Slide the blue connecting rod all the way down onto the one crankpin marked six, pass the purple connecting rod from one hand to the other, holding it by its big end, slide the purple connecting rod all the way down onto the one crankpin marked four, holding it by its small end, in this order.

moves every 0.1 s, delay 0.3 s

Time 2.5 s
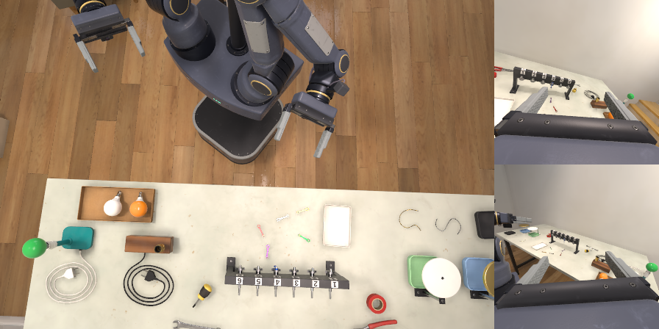C581 R420657337546516413415480452110e431610445 L532669285464516408410468530110e501603352

hold
L498502497502501499500
L495507491504502497500
L490512484507504495500
L486517478510506493500
L484521474512507492500
L482525470514508491500
L482527467514508490500e517497491
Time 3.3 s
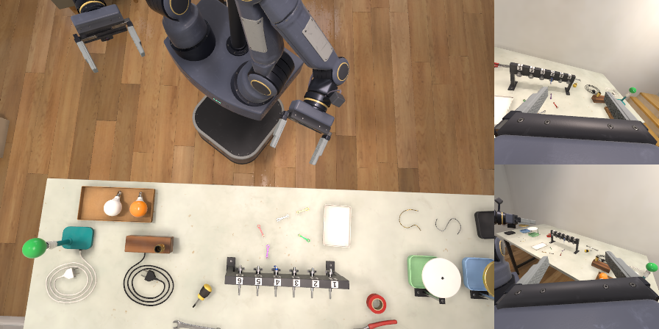C581 R420657337546516413415480452110e431610445 L528674279460528413410471532110e501603354

L482529465513508489460e523496484
L482531463513507489460
L484531463512506489460
L486532461510505489460
L488533460507504490460
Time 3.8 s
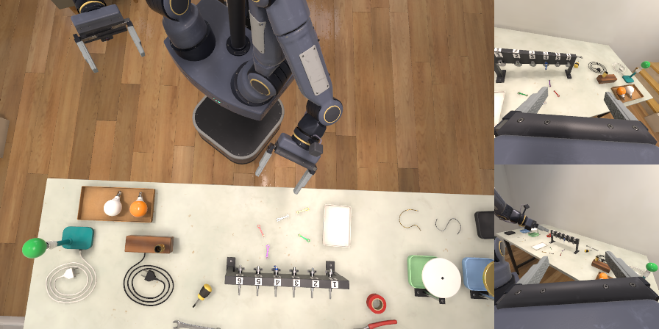C581 R420657337546516413415480452110e431610445 L519689261456556430411478539106e513602348

L490533460504503491460
L493534459502501492467
L497534458498498493500
L500535458494495494500
L504534463492492495500e568564457
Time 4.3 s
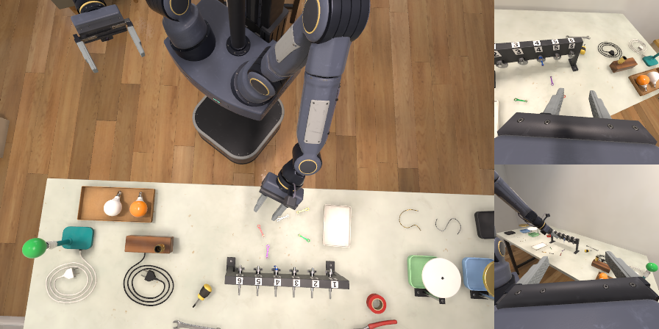C581 R420657337546516413415480452110e431610445 L513707239462571441410488543034e544609327

R501499501 L510528468490489498500e561571467
L511523470487488500500
L513520475486487501500
L515519479485487502500
L515516483486487502500
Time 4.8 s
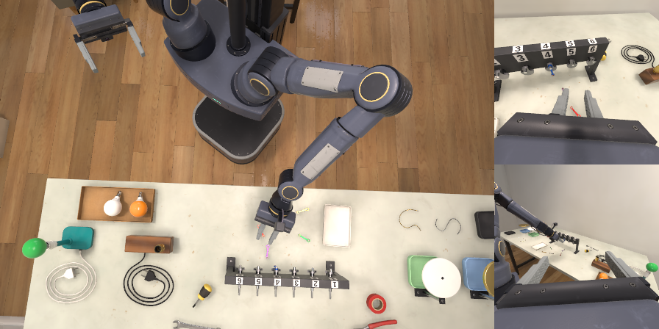C581 R420657337546516413415480452110e431610445 L516724220476563426405500530029e576641307

L514513487487488502500
L511510491489490502500
L508507495492492502500
L506504497494495502500
L503502498496497501500
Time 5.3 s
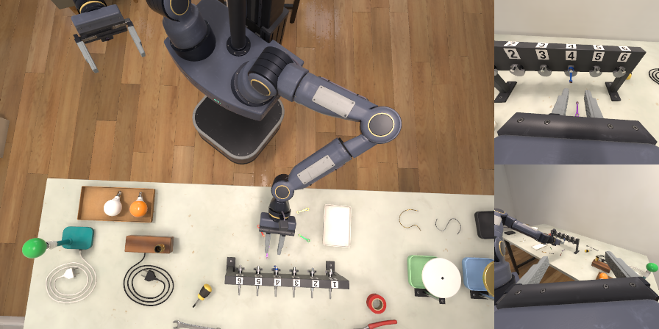C581 R420657337546516413415480452110e431610445 L523732211493543410400501509029e587675302

L502501500
hold
hold
hold
hold
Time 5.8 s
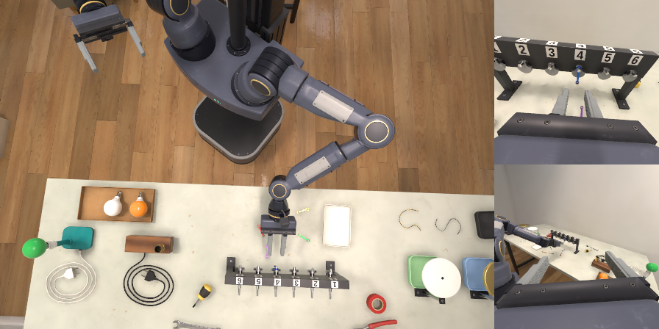C581 R420657337546516413415480452110e431610445 L525734210497538407400500503029e588682302

hold
hold
L499498501
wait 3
L500502494500500500490
L499505487
L498506484
L498505485
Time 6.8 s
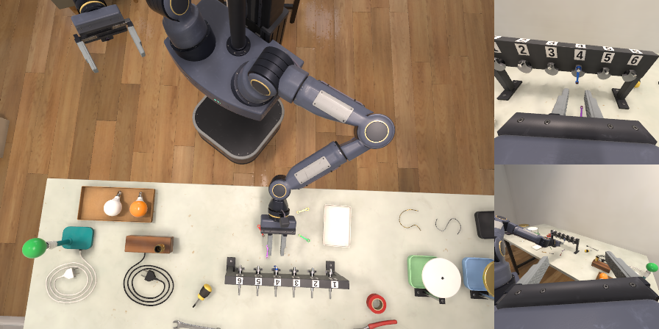C581 R420657337546516413415480452110e431610445 L525734210497538407400500503029e588682302

L499502488
L500500490
L500499491
L499499492
hold
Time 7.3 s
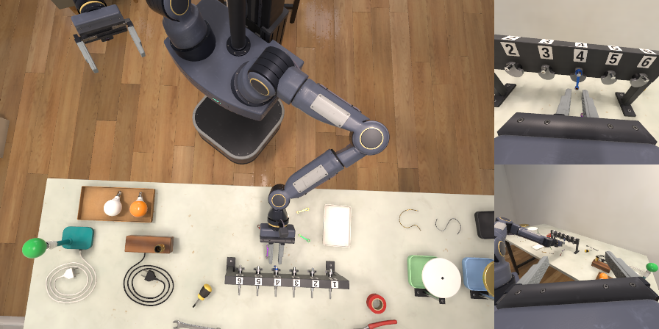C581 R420657337546516413415480452110e431610445 L524736201497538407400500503019e585685297

L500499499
hold
L500499501500500500480
hold
hold
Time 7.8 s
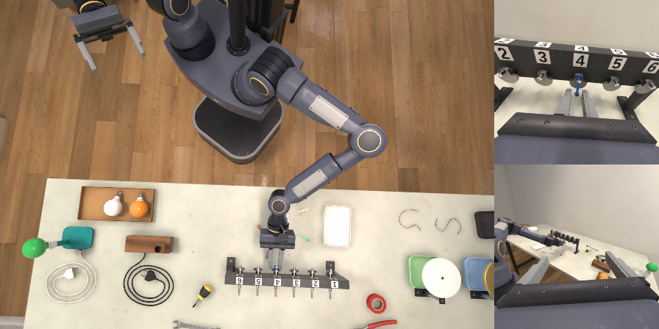C581 R420657337546516413415480452110e431610445 L524737198497538408400500503019e584685296

hold
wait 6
L500499504
L500499507
L500499508
L500499507
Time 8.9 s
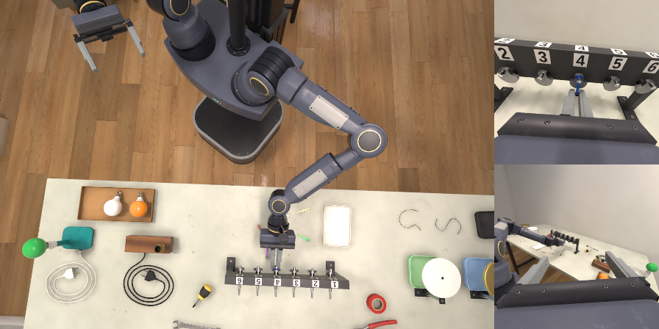C581 R420657337546516413415480452110e431610445 L524737198497538408400500503007e584685296

L500499508
L499498510
L492498510
L482499508
L470500505
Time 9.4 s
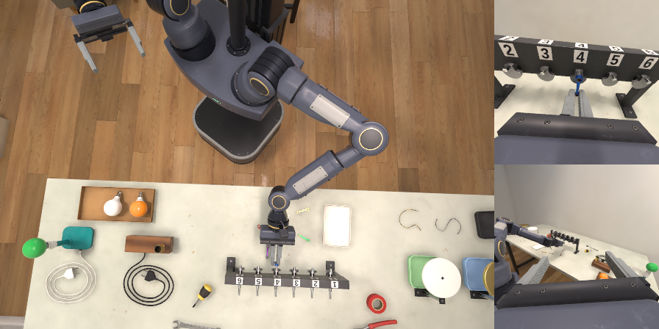C581 R420657337546516413415480452110e431610445 L524737202497538408400500503007e586685298

L462500504
L459499503501500500500
L458499503
L464500503
L473499502
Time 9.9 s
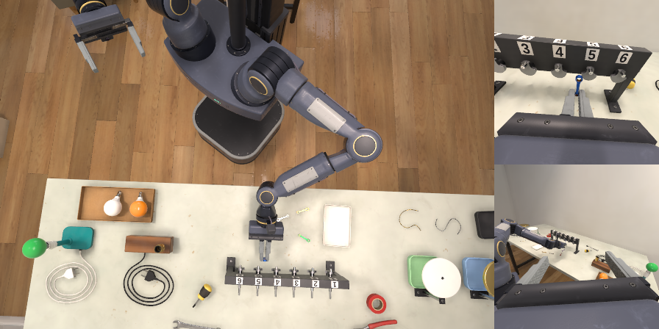C581 R420657337546516413415480452110e431610445 L511736205497538408400500503007e578688289

L483498498
L491498495
L497498497500500500500
hold
hold
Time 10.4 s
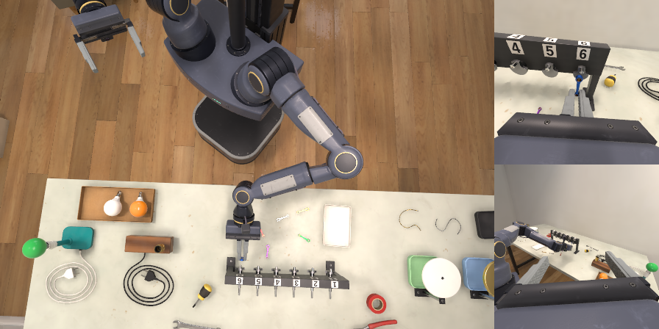C581 R420657337546516413415481452110e431610445 L496736204497539408400500503007e569691281

L500499501
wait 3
L501499500
L501499497
L501499496
L500499497
L500499498
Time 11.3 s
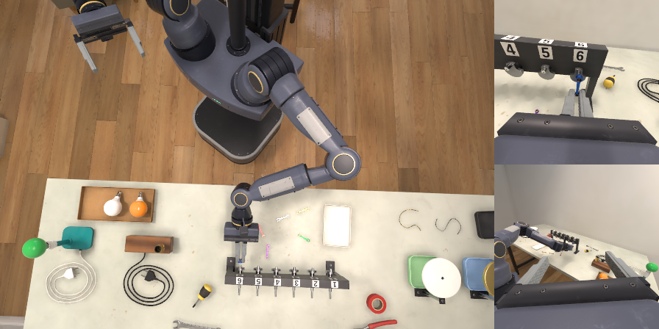C581 R420657337546516413415481452110e431610445 L496736203497539408400500503007e568691281

hold
L500500500
hold
hold
L500499500
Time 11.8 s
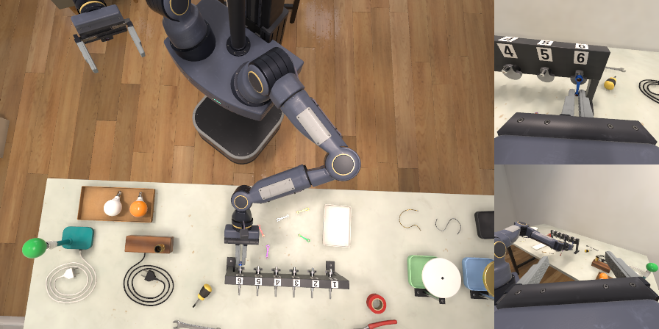C581 R420657337546516413415481452110e431610445 L496737202497539408400500503007e568691280

hold
L500500500
L500500500
L500500500
L500500499
L500499499
L500499498
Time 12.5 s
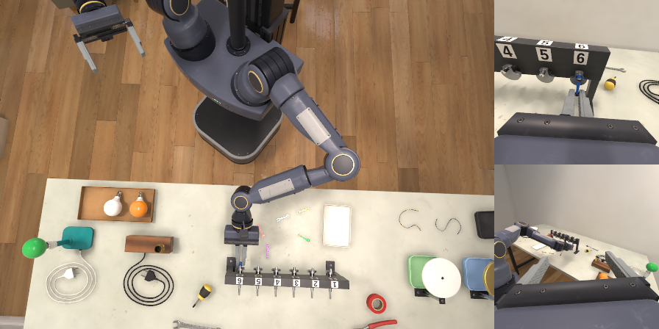C581 R420657337546516413415480452110e431610445 L496737201497539408400500503007e568691280

L500499498
L500499498
L500499498
L500499498
hold
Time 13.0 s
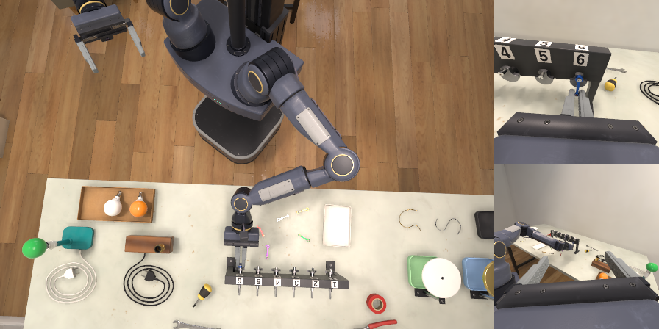C581 R420657337546516413415481452110e431610445 L496737200497539408400500503007e567691280

hold
L500499500500500500517
hold
hold
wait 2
L500499501
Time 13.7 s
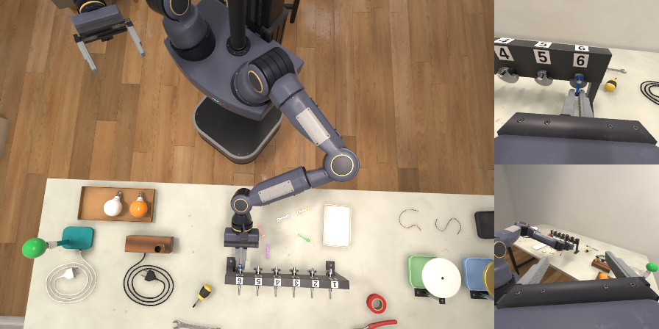C581 R420657337546516413415480452110e431610445 L496737199497539408400500503011e567691280

L500499506
L501499514
L503499518501500500500
L505500518502500500500
L508503514505500499500
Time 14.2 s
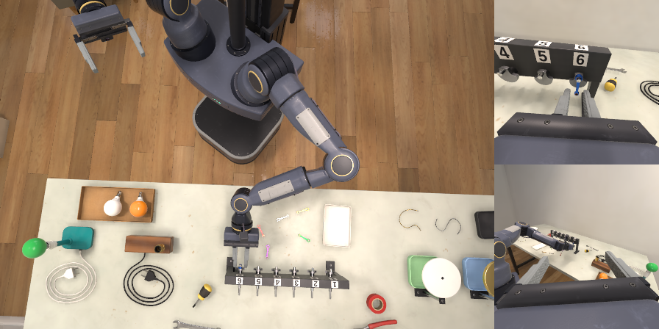C581 R420657337546516413415481452110e431610445 L496737201497539408400500503024e568691280

L514506509510501499500
L519508505515502499500
L522509505518502498500
L523510504518502498500
L524510504518502499500e507474510
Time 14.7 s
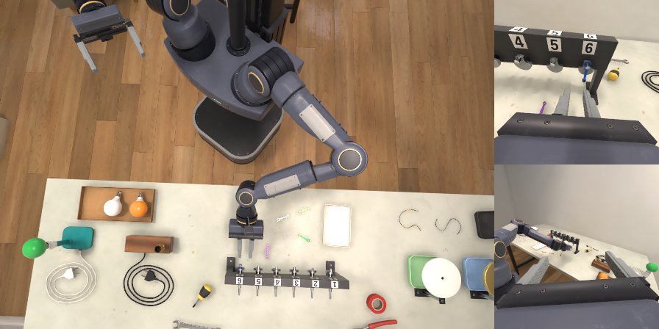C581 R420657337546516413415481452110e431610445 L501739207496552415400500505024e573684284

L524509504518502499500
L522508505517502499500
L519507505515501499500
L516505504513501499500
L512503503510501499500
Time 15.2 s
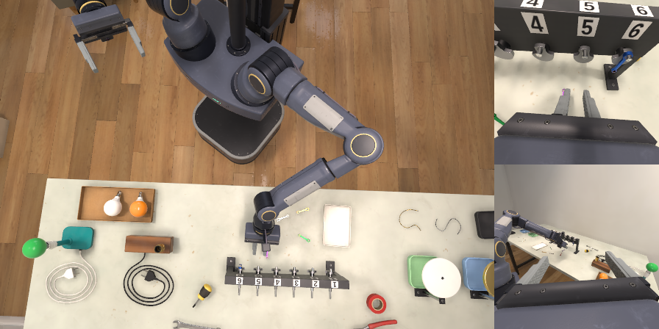C581 R420657337546516413415480452110e431610445 L514745209495577436400500508024e575669289

L507502503506500499500
L504501502503500500500
hold
hold
hold
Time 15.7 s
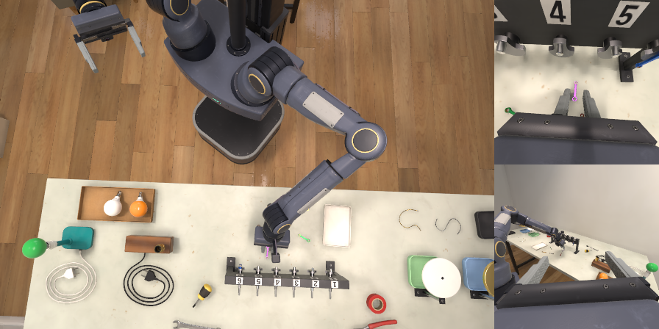C581 R420657337546516413415481452110e431610445 L520747211495586449400500509024e575666290

L499507496500500500486
L499514492
L499515493
L500511495
L499510498
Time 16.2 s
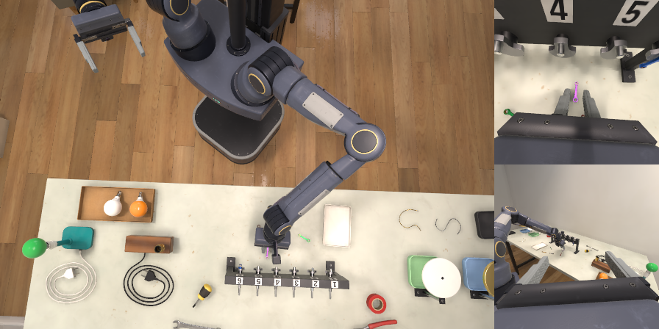C581 R420657337546516413415480452110e431610445 L520750209495586450400499510021e574668288

L500508500
L500504501
hold
hold
L492499506
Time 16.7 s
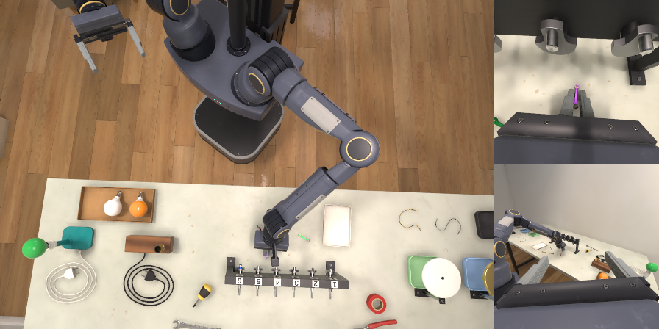C581 R420657337546516413415480452110e431610445 L520756207495586449400499510010e573672286

L484499510e496503496
L478499513e494504494
L476499514e492502493
L474499515500500500500e490501492
L475499515e490502492
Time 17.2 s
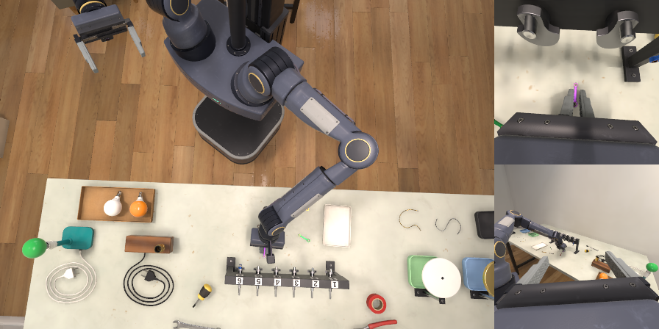C581 R420657337546516413415480452110e431610445 L514756210495586449400500509010e572673285

L474499515e489503491
L475499515e488503491
L475500515e488504491
L475500515e488505491
L475499515
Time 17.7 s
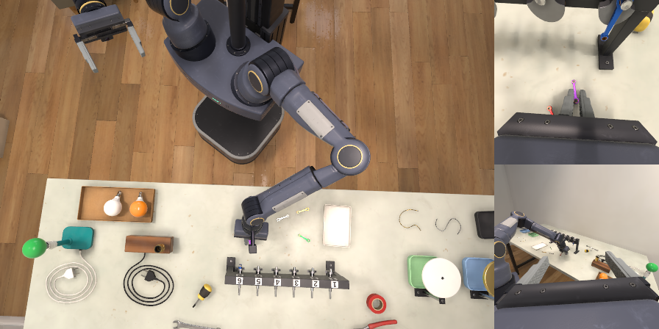C581 R420657337546516413415481452110e431610445 L500756217495586449400500509010e567674280

L475499515
L475500514
L477500514
L482499512500500500497
L488499508500500500503
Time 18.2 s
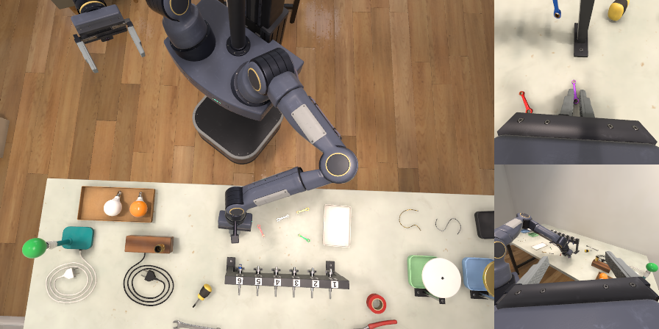C581 R420657337546516413415481452110e431610445 L487756224495586449400500509010e559676275

L494499504
L498499502
hold
L500499501500500500497
hold
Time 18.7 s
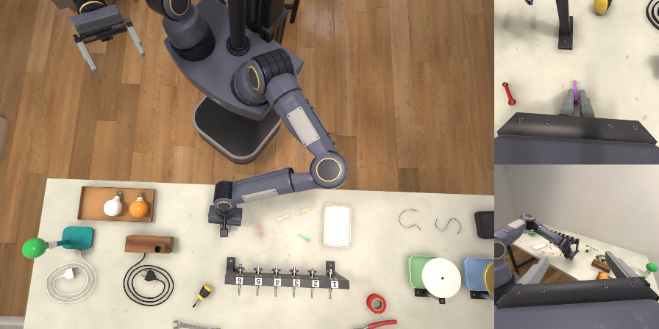C581 R420657337546516413415481452110e431610445 L481756228495586449400500509013e555676273

hold
R504505494502500500500 L501492500500500500517
R509512485504500500500 L501485500e505492503
R514519476507500501500 L503480500e505490504
R517524469509501501500 L504479501499500500500
R520527464511501501500 L507480499497501501500
R521529462511501501500 L511483498494501501500
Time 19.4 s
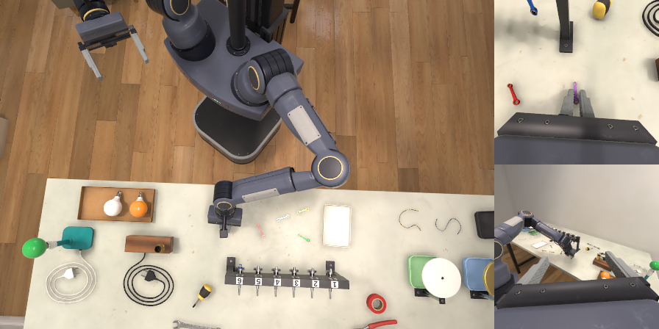C581 R423662331546521414415483450110e426609441 L481751227495586450400500509023e556674274

R521529463511501501500 L515484496490502502500
R521530463511501502460 L519484494487503503500
R522530462510502502460 L523483494485503503500
R521529463509503502460 L523483494485503503500
R521530462510502502500 L524482494485503504500e529504523
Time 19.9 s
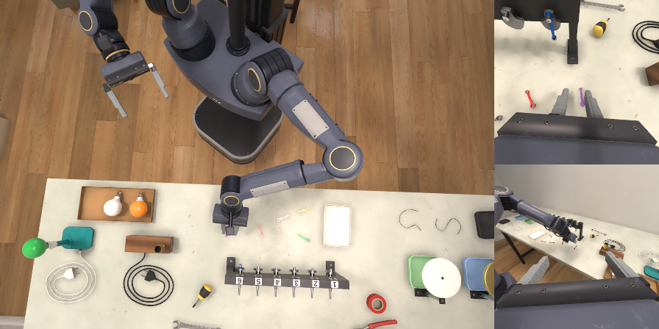C581 R435678310544540420415491449110e411606419 L488741225491578438401499513030e564667280

R521529462510502502460 L523483494486503504500e529508524
R521530462509503502460 L523483494485504503500
R520529463508504502460 L523483494485504503500
R520530463509504502473 L523482495485503503500
R521530462508504502500 L523482495485503503500
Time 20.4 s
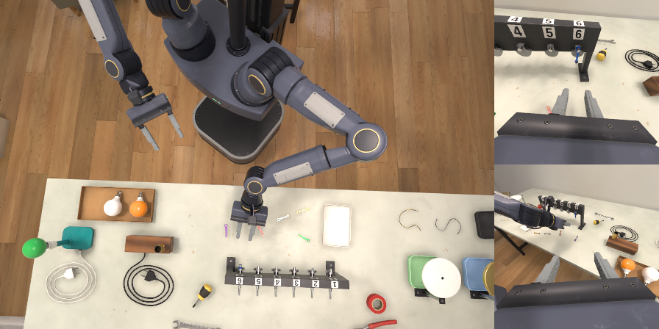C581 R447694289539555426413497451053e405611390 L501733222483558420402498519030e579669293

R519529462508504502500 L522482496485503503500
R520528463507504503500 L522483496485503504500
R517530462507505502500 L520484497486503503500
R521530462507505502500 L518486497488502502500
R520529463506506503500 L513489498491502502500
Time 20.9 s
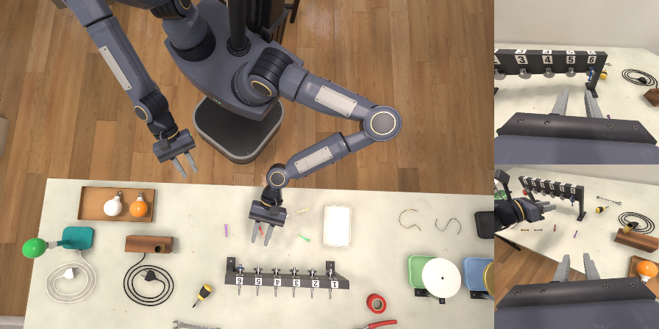C581 R458711269532568434410500457026e408623362 L513724219475534409403498525030e592679309

R520529463506506503500 L510491499493502502500
R520529463506506502500 L508494500495501501500
R519530463505507502500 L504496500
R520530464504507502500
R519527466504507502500
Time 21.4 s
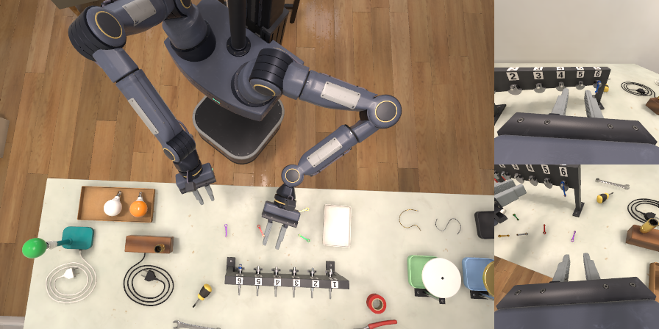C581 R470727249523577441406501466026e417642340 L520719218472519406404500529030e597689319

R516524470503507502500 L500499502
R513519476502506501500
R509512483501504501500
R506508489500503501500 L500498502499500500500
R503503495
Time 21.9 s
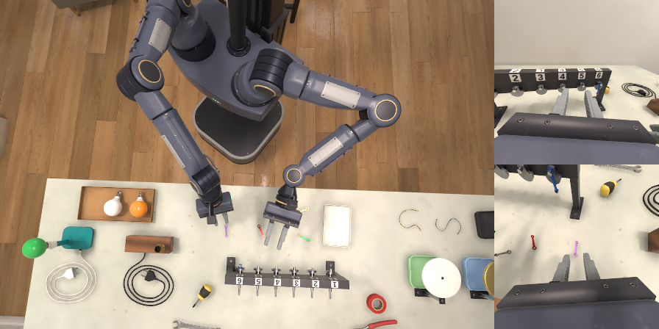C581 R480742233513583445403501477026e434664328 L520718218472518406404500529030e597689320

L500499501
hold
hold
hold
hold
R499498502
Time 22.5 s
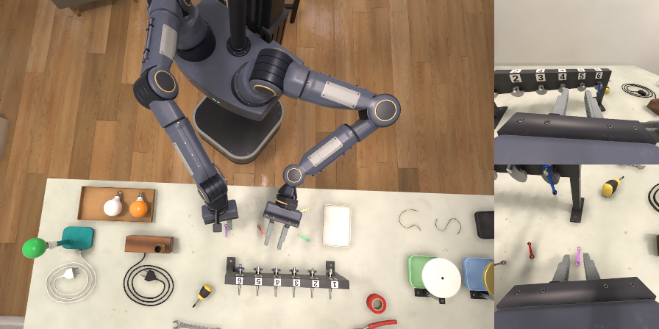C581 R482744230511583445402500480026e439669327 L520718218472517406404500529030e597690320

hold
R499498502
hold
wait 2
R500507502
R500515502
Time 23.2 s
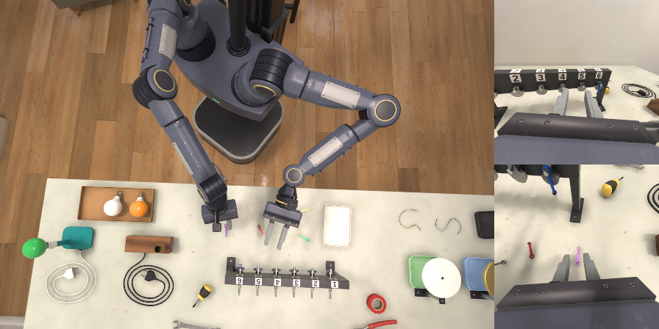C581 R481744230511583445402500480026e438669327 L520718218472517406404500529030e597690320

R500518501
R500515501
R500512502
R500508502
R500508502
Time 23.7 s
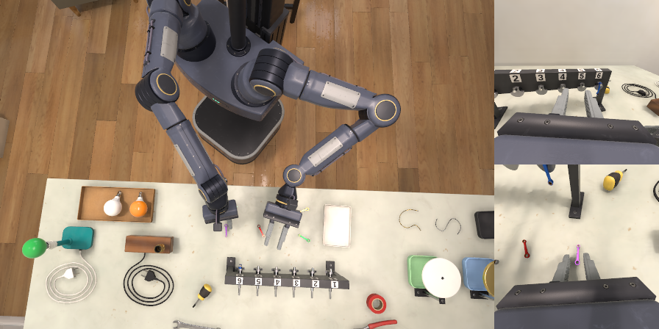C581 R482751230511583445402500480026e439673326 L520718218472517406404500529030e597690320

R500507501
R499504501
hold
R500499502
hold
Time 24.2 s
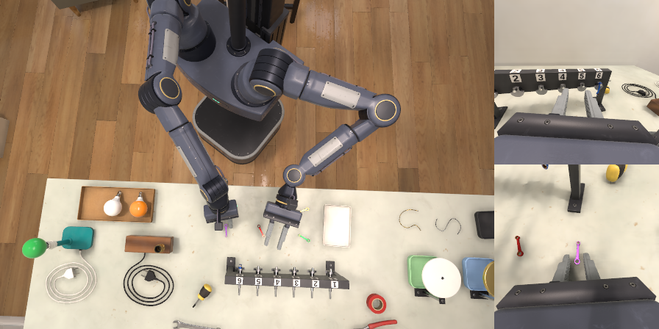C581 R482755230511583445402500480026e440676325 L520718218472517406404500529030e597690320

R500498501500500500474
hold
hold
hold
hold
hold
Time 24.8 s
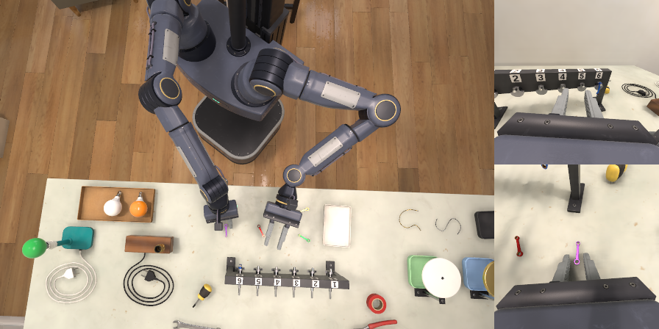C581 R482755230511583445402500480013e440676325 L520718218472517406404500529030e597690320

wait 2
R500490502e503493500 L494496504497501500500
R500479502 L487493507494502499500
R498466503502500498500 L479490512490503498500
R495460507504502496500 L473487515487504497500
R491454510507504492500 L467484517485504496500
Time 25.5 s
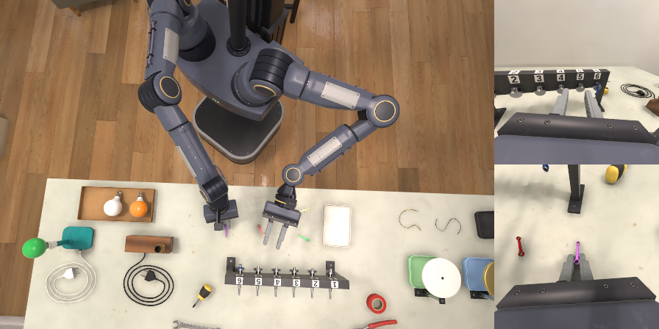C581 R482751230511583445402500480010e440672326 L518717219470514405405502530030e597693320

R488453514510505488500 L465483518484505496500
R486454515512505487500 L464484519483505496500e487532491
R486454516512505487500 L465484519483505496500e486529490
R486453516512505486500 L464484520483505496500e484528488
R487454516512505486500 L464484520483505496500e483526488
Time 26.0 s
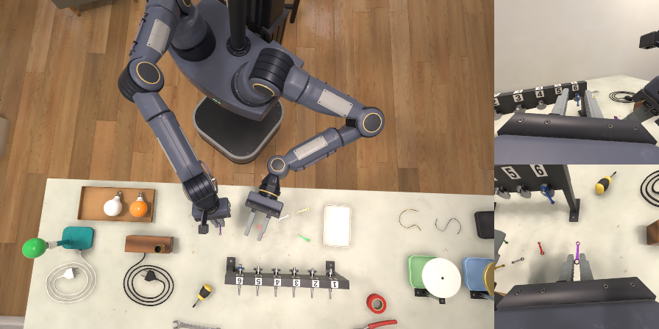C581 R477728235521587456402517488010e429661329 L501710227463491408408518535030e592709316

R486452516513506486500 L464484520483505497500e482523486
R487452516513506487500 L465484520483505497500e481519485
R487454515512505487500 L466485519484505496500e482516485
R488457514511505488500 L469486518485505496500e483512486
R489465512509504490500e499503499 L475489515488504497500e486507487
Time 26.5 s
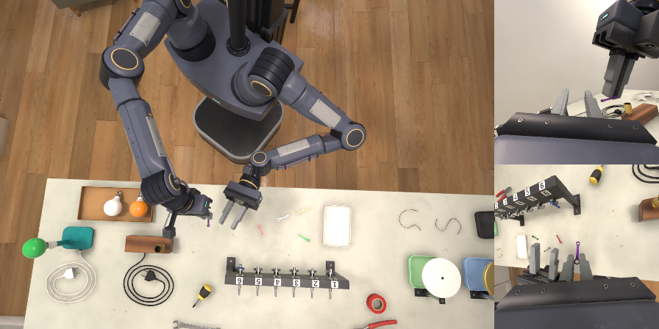C581 R469704242539588473409541505010e421655332 L481702236454467418413536535030e583722309

R492472510507503492500e501505499 L481491512491503498500
R495483507505502495500e503504499 L487494508494502499500
R498489505503501497500e505502500 L492496506496501499500
R499495504e503501499
hold
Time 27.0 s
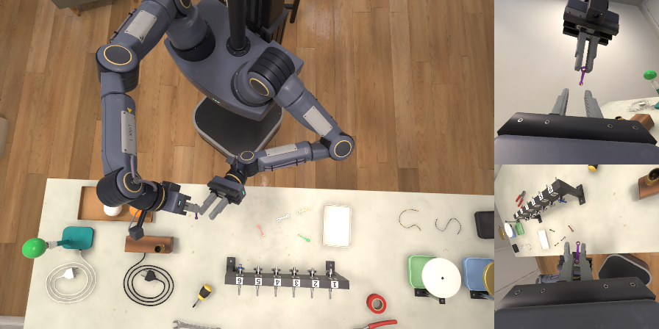C581 R464687247551584483418554518010e420655333 L469697243447454429417547531030e576726303

hold
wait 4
R501500502
hold
hold
hold
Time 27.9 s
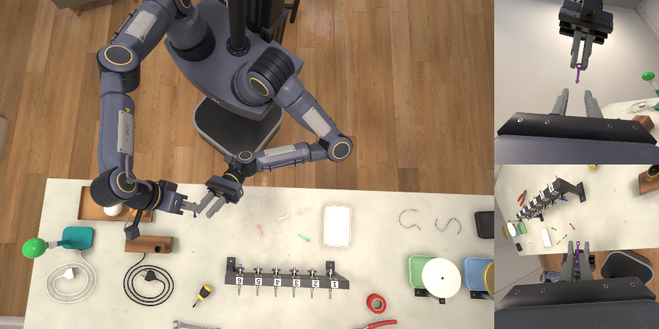C581 R464686248552584484418554519010e421655333 L468696243446453430418548531030e576726302

L496493499500500500490
L492488497
L491488496
L493490497
L494491498
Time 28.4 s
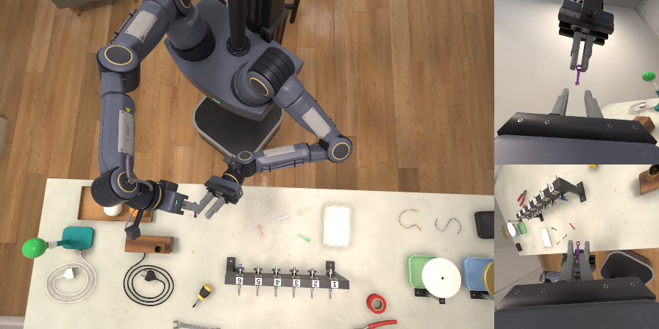C581 R464686248552584484418554519010e421655333 L467694242446453430418548531030e575725300

L495492498
L497495499
hold
hold
L500499502500500500480
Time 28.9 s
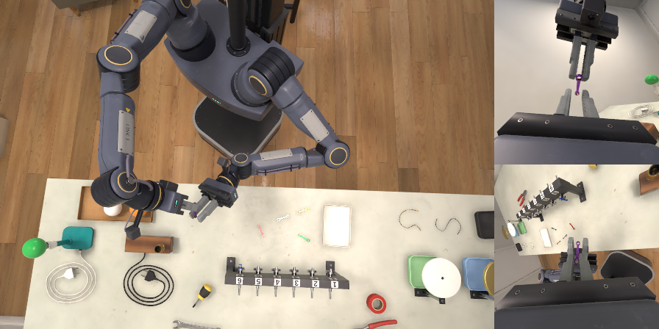C581 R464686248552584484418554519010e421655333 L464690240446453430418548531020e572723295

hold
hold
hold
hold
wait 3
R499499502500501500516
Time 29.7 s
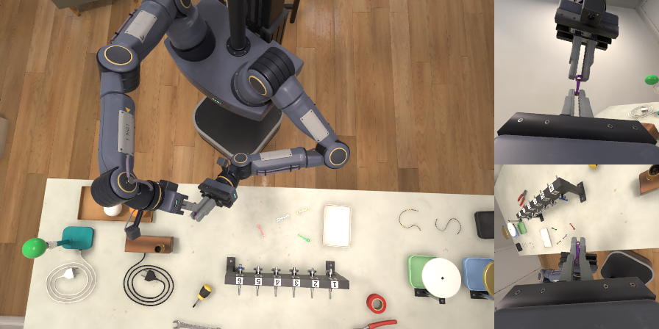C581 R464686248552584484418554518010e421655333 L464690240446454430418548531007e572723295

hold
hold
hold
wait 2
R500499502500500500514 L503503502500499500500
L508509504501499500500
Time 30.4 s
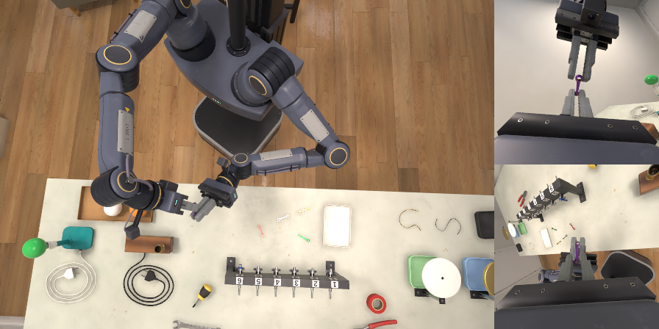C581 R464686248552584484418554519026e420655333 L464690240446454430418548531007e572723295

R498499503499500501500 L516514501504498501500
R494499506497501503500 L523517493510495503500
R487499510496503506540 L528519487514493504500
R481500513495505508540 L530520484516492504500
R477500516493507510540 L532521482517491504500
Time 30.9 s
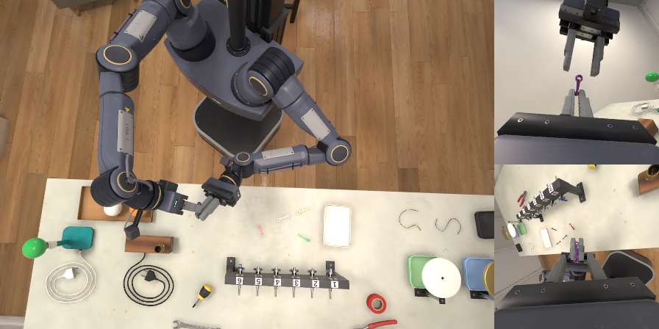C581 R464686248551584483418554519040e417653334 L469695240449456426416545531007e576725301

R474500518492507511540 L532521483516491504500
R473500518492507511527 L533522483517491504500
R476499517493506510500 L533522483517491504500
R479499515494506509500 L533522483517491504500
R483499512495505508500 L532522484517492504500
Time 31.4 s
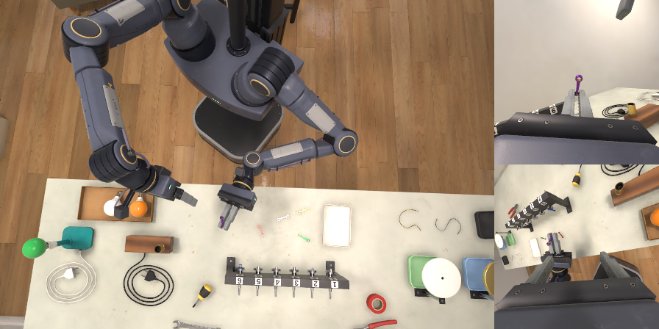C581 R452686255534588468412542522105e401641348 L486707231464477409409529529007e582723308

R487499509497503506500 L531522485516492504500
R491499507498502504500 L532522485516491504500
R495499505 L532523485517491503500
L532521485517492503500
R499499502 L531521486516492504500
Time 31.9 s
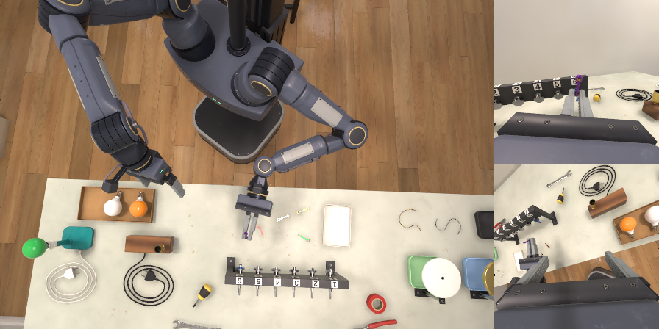C581 R443686261518588457409531526110e397634357 L504719222480504402403513520007e587717311

L529520487516492504500
L523517488513493503500
L516512489510495502500
L510509488506496502500
L506506484503498501500
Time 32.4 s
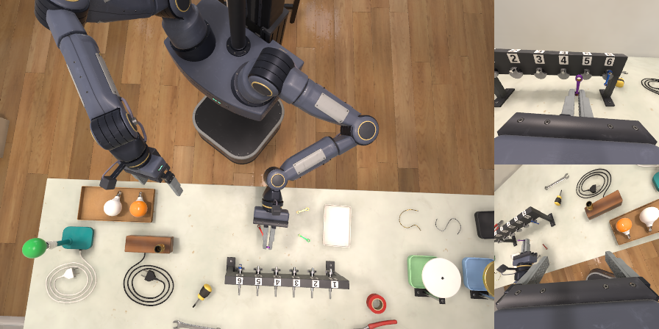C581 R442686261517588457409531527110e397633357 L520731214493533406400501508007e590706310

L502505482
L500503485
L499502491
L500500497
hold
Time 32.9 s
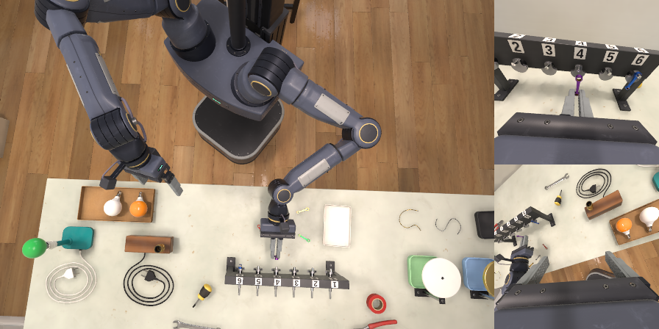C581 R442686261517588457409531527110e397633357 L524736205497540408400498503007e588704306

hold
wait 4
L500499500
L499498497499500500500
L499498496
L499498497
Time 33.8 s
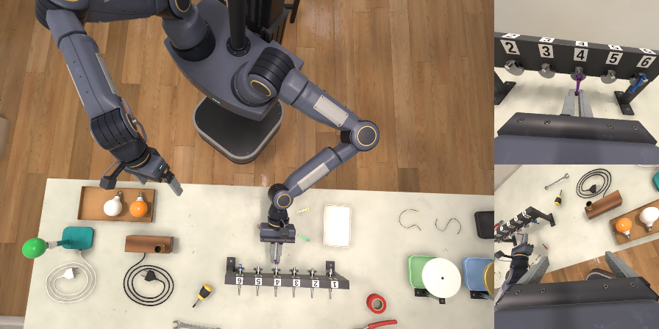C581 R442686261517588457409531527110e397633357 L524737203496540408400499503007e588704305

hold
L500499500
L500499500
hold
L499499500
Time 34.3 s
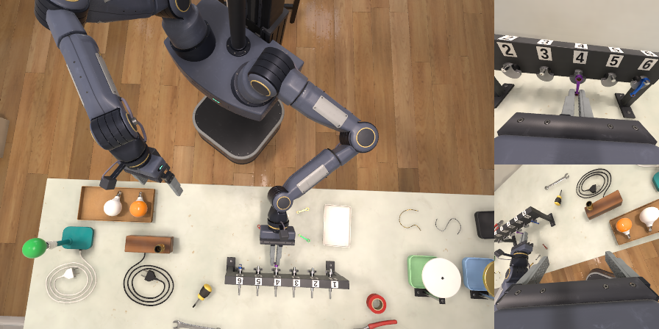C581 R442686261517588457409531527110e397633357 L524736201496539408400499503007e587704304

hold
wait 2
L499499501
L499499500
L499499499
L500499499
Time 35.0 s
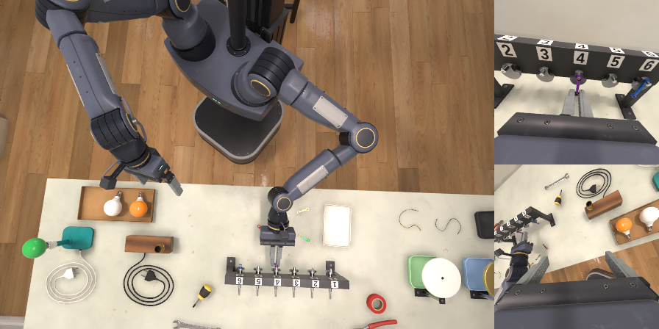C581 R442686261517588457409531527110e397633357 L524736201497539408400498503007e587705304

L500499499
L500499498
L499499498
L499499498
L500499499
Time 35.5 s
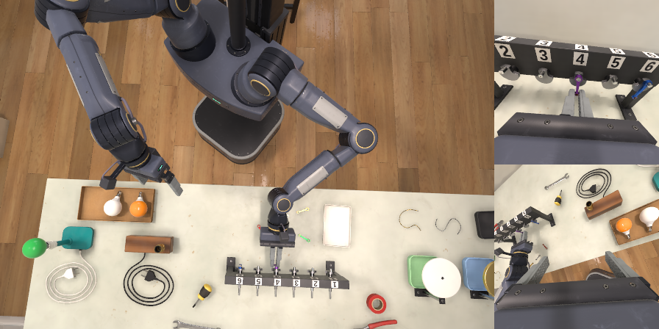C581 R442686261517588457409531527110e397633357 L524736199496539408400498503007e586704303

L500499500
hold
hold
L500499500500500500517
hold
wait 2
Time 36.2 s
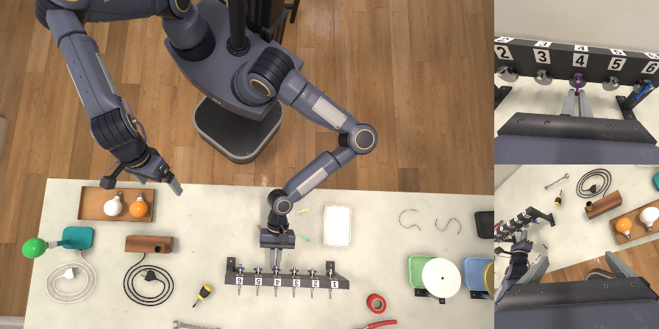C581 R442686261517588457409531527110e397633357 L524736199496539408400499503007e586704302

hold
hold
L500498506
L500498513
L501498519500500500540
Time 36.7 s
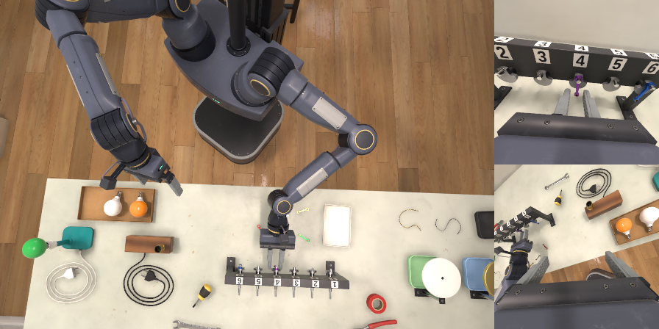C581 R442686261517589457409531527110e397633357 L524737198496539408400499503024e586704302

L501497522500500500540
L501493524500500500540
L502487527500500500540
L501483529500500500540
L501484528500500500540
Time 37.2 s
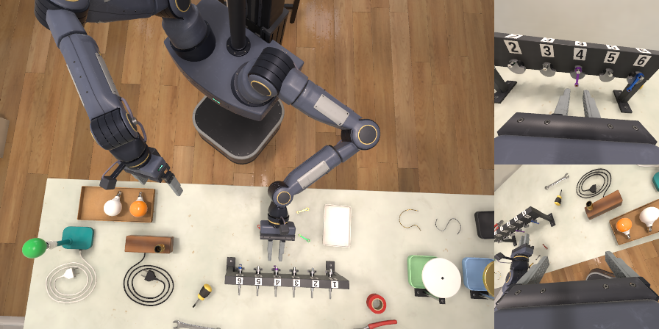C581 R442686261517589457409531527110e397633357 L524735208496539408400499503030e589704308

L501486523500500500540
L501490516500500500540
L500494510500500500540
L500497504499500500534
hold
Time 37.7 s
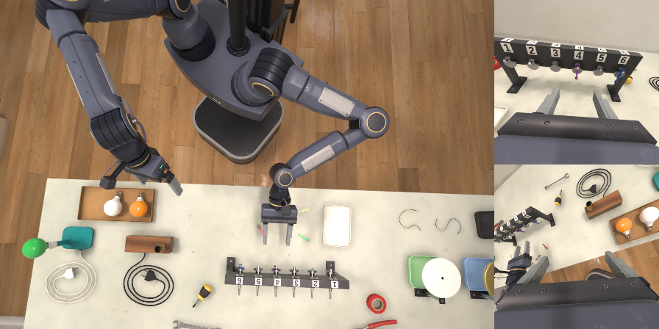C581 R442686261517588457409531527110e397633357 L525728220496539408400498504075e594699314

hold
hold
hold
hold
hold
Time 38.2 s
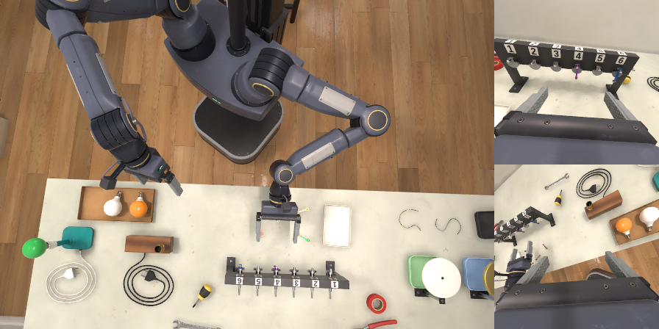C581 R442686261517589457409531527110e397633357 L525728221496539408400498504109e594699315

hold
hold
hold
hold
hold
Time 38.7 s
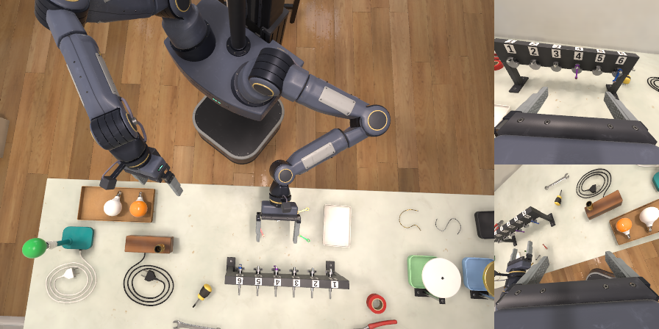C581 R442686261517588457409531527110e397633357 L525728221496539408400498504109e594699315

done
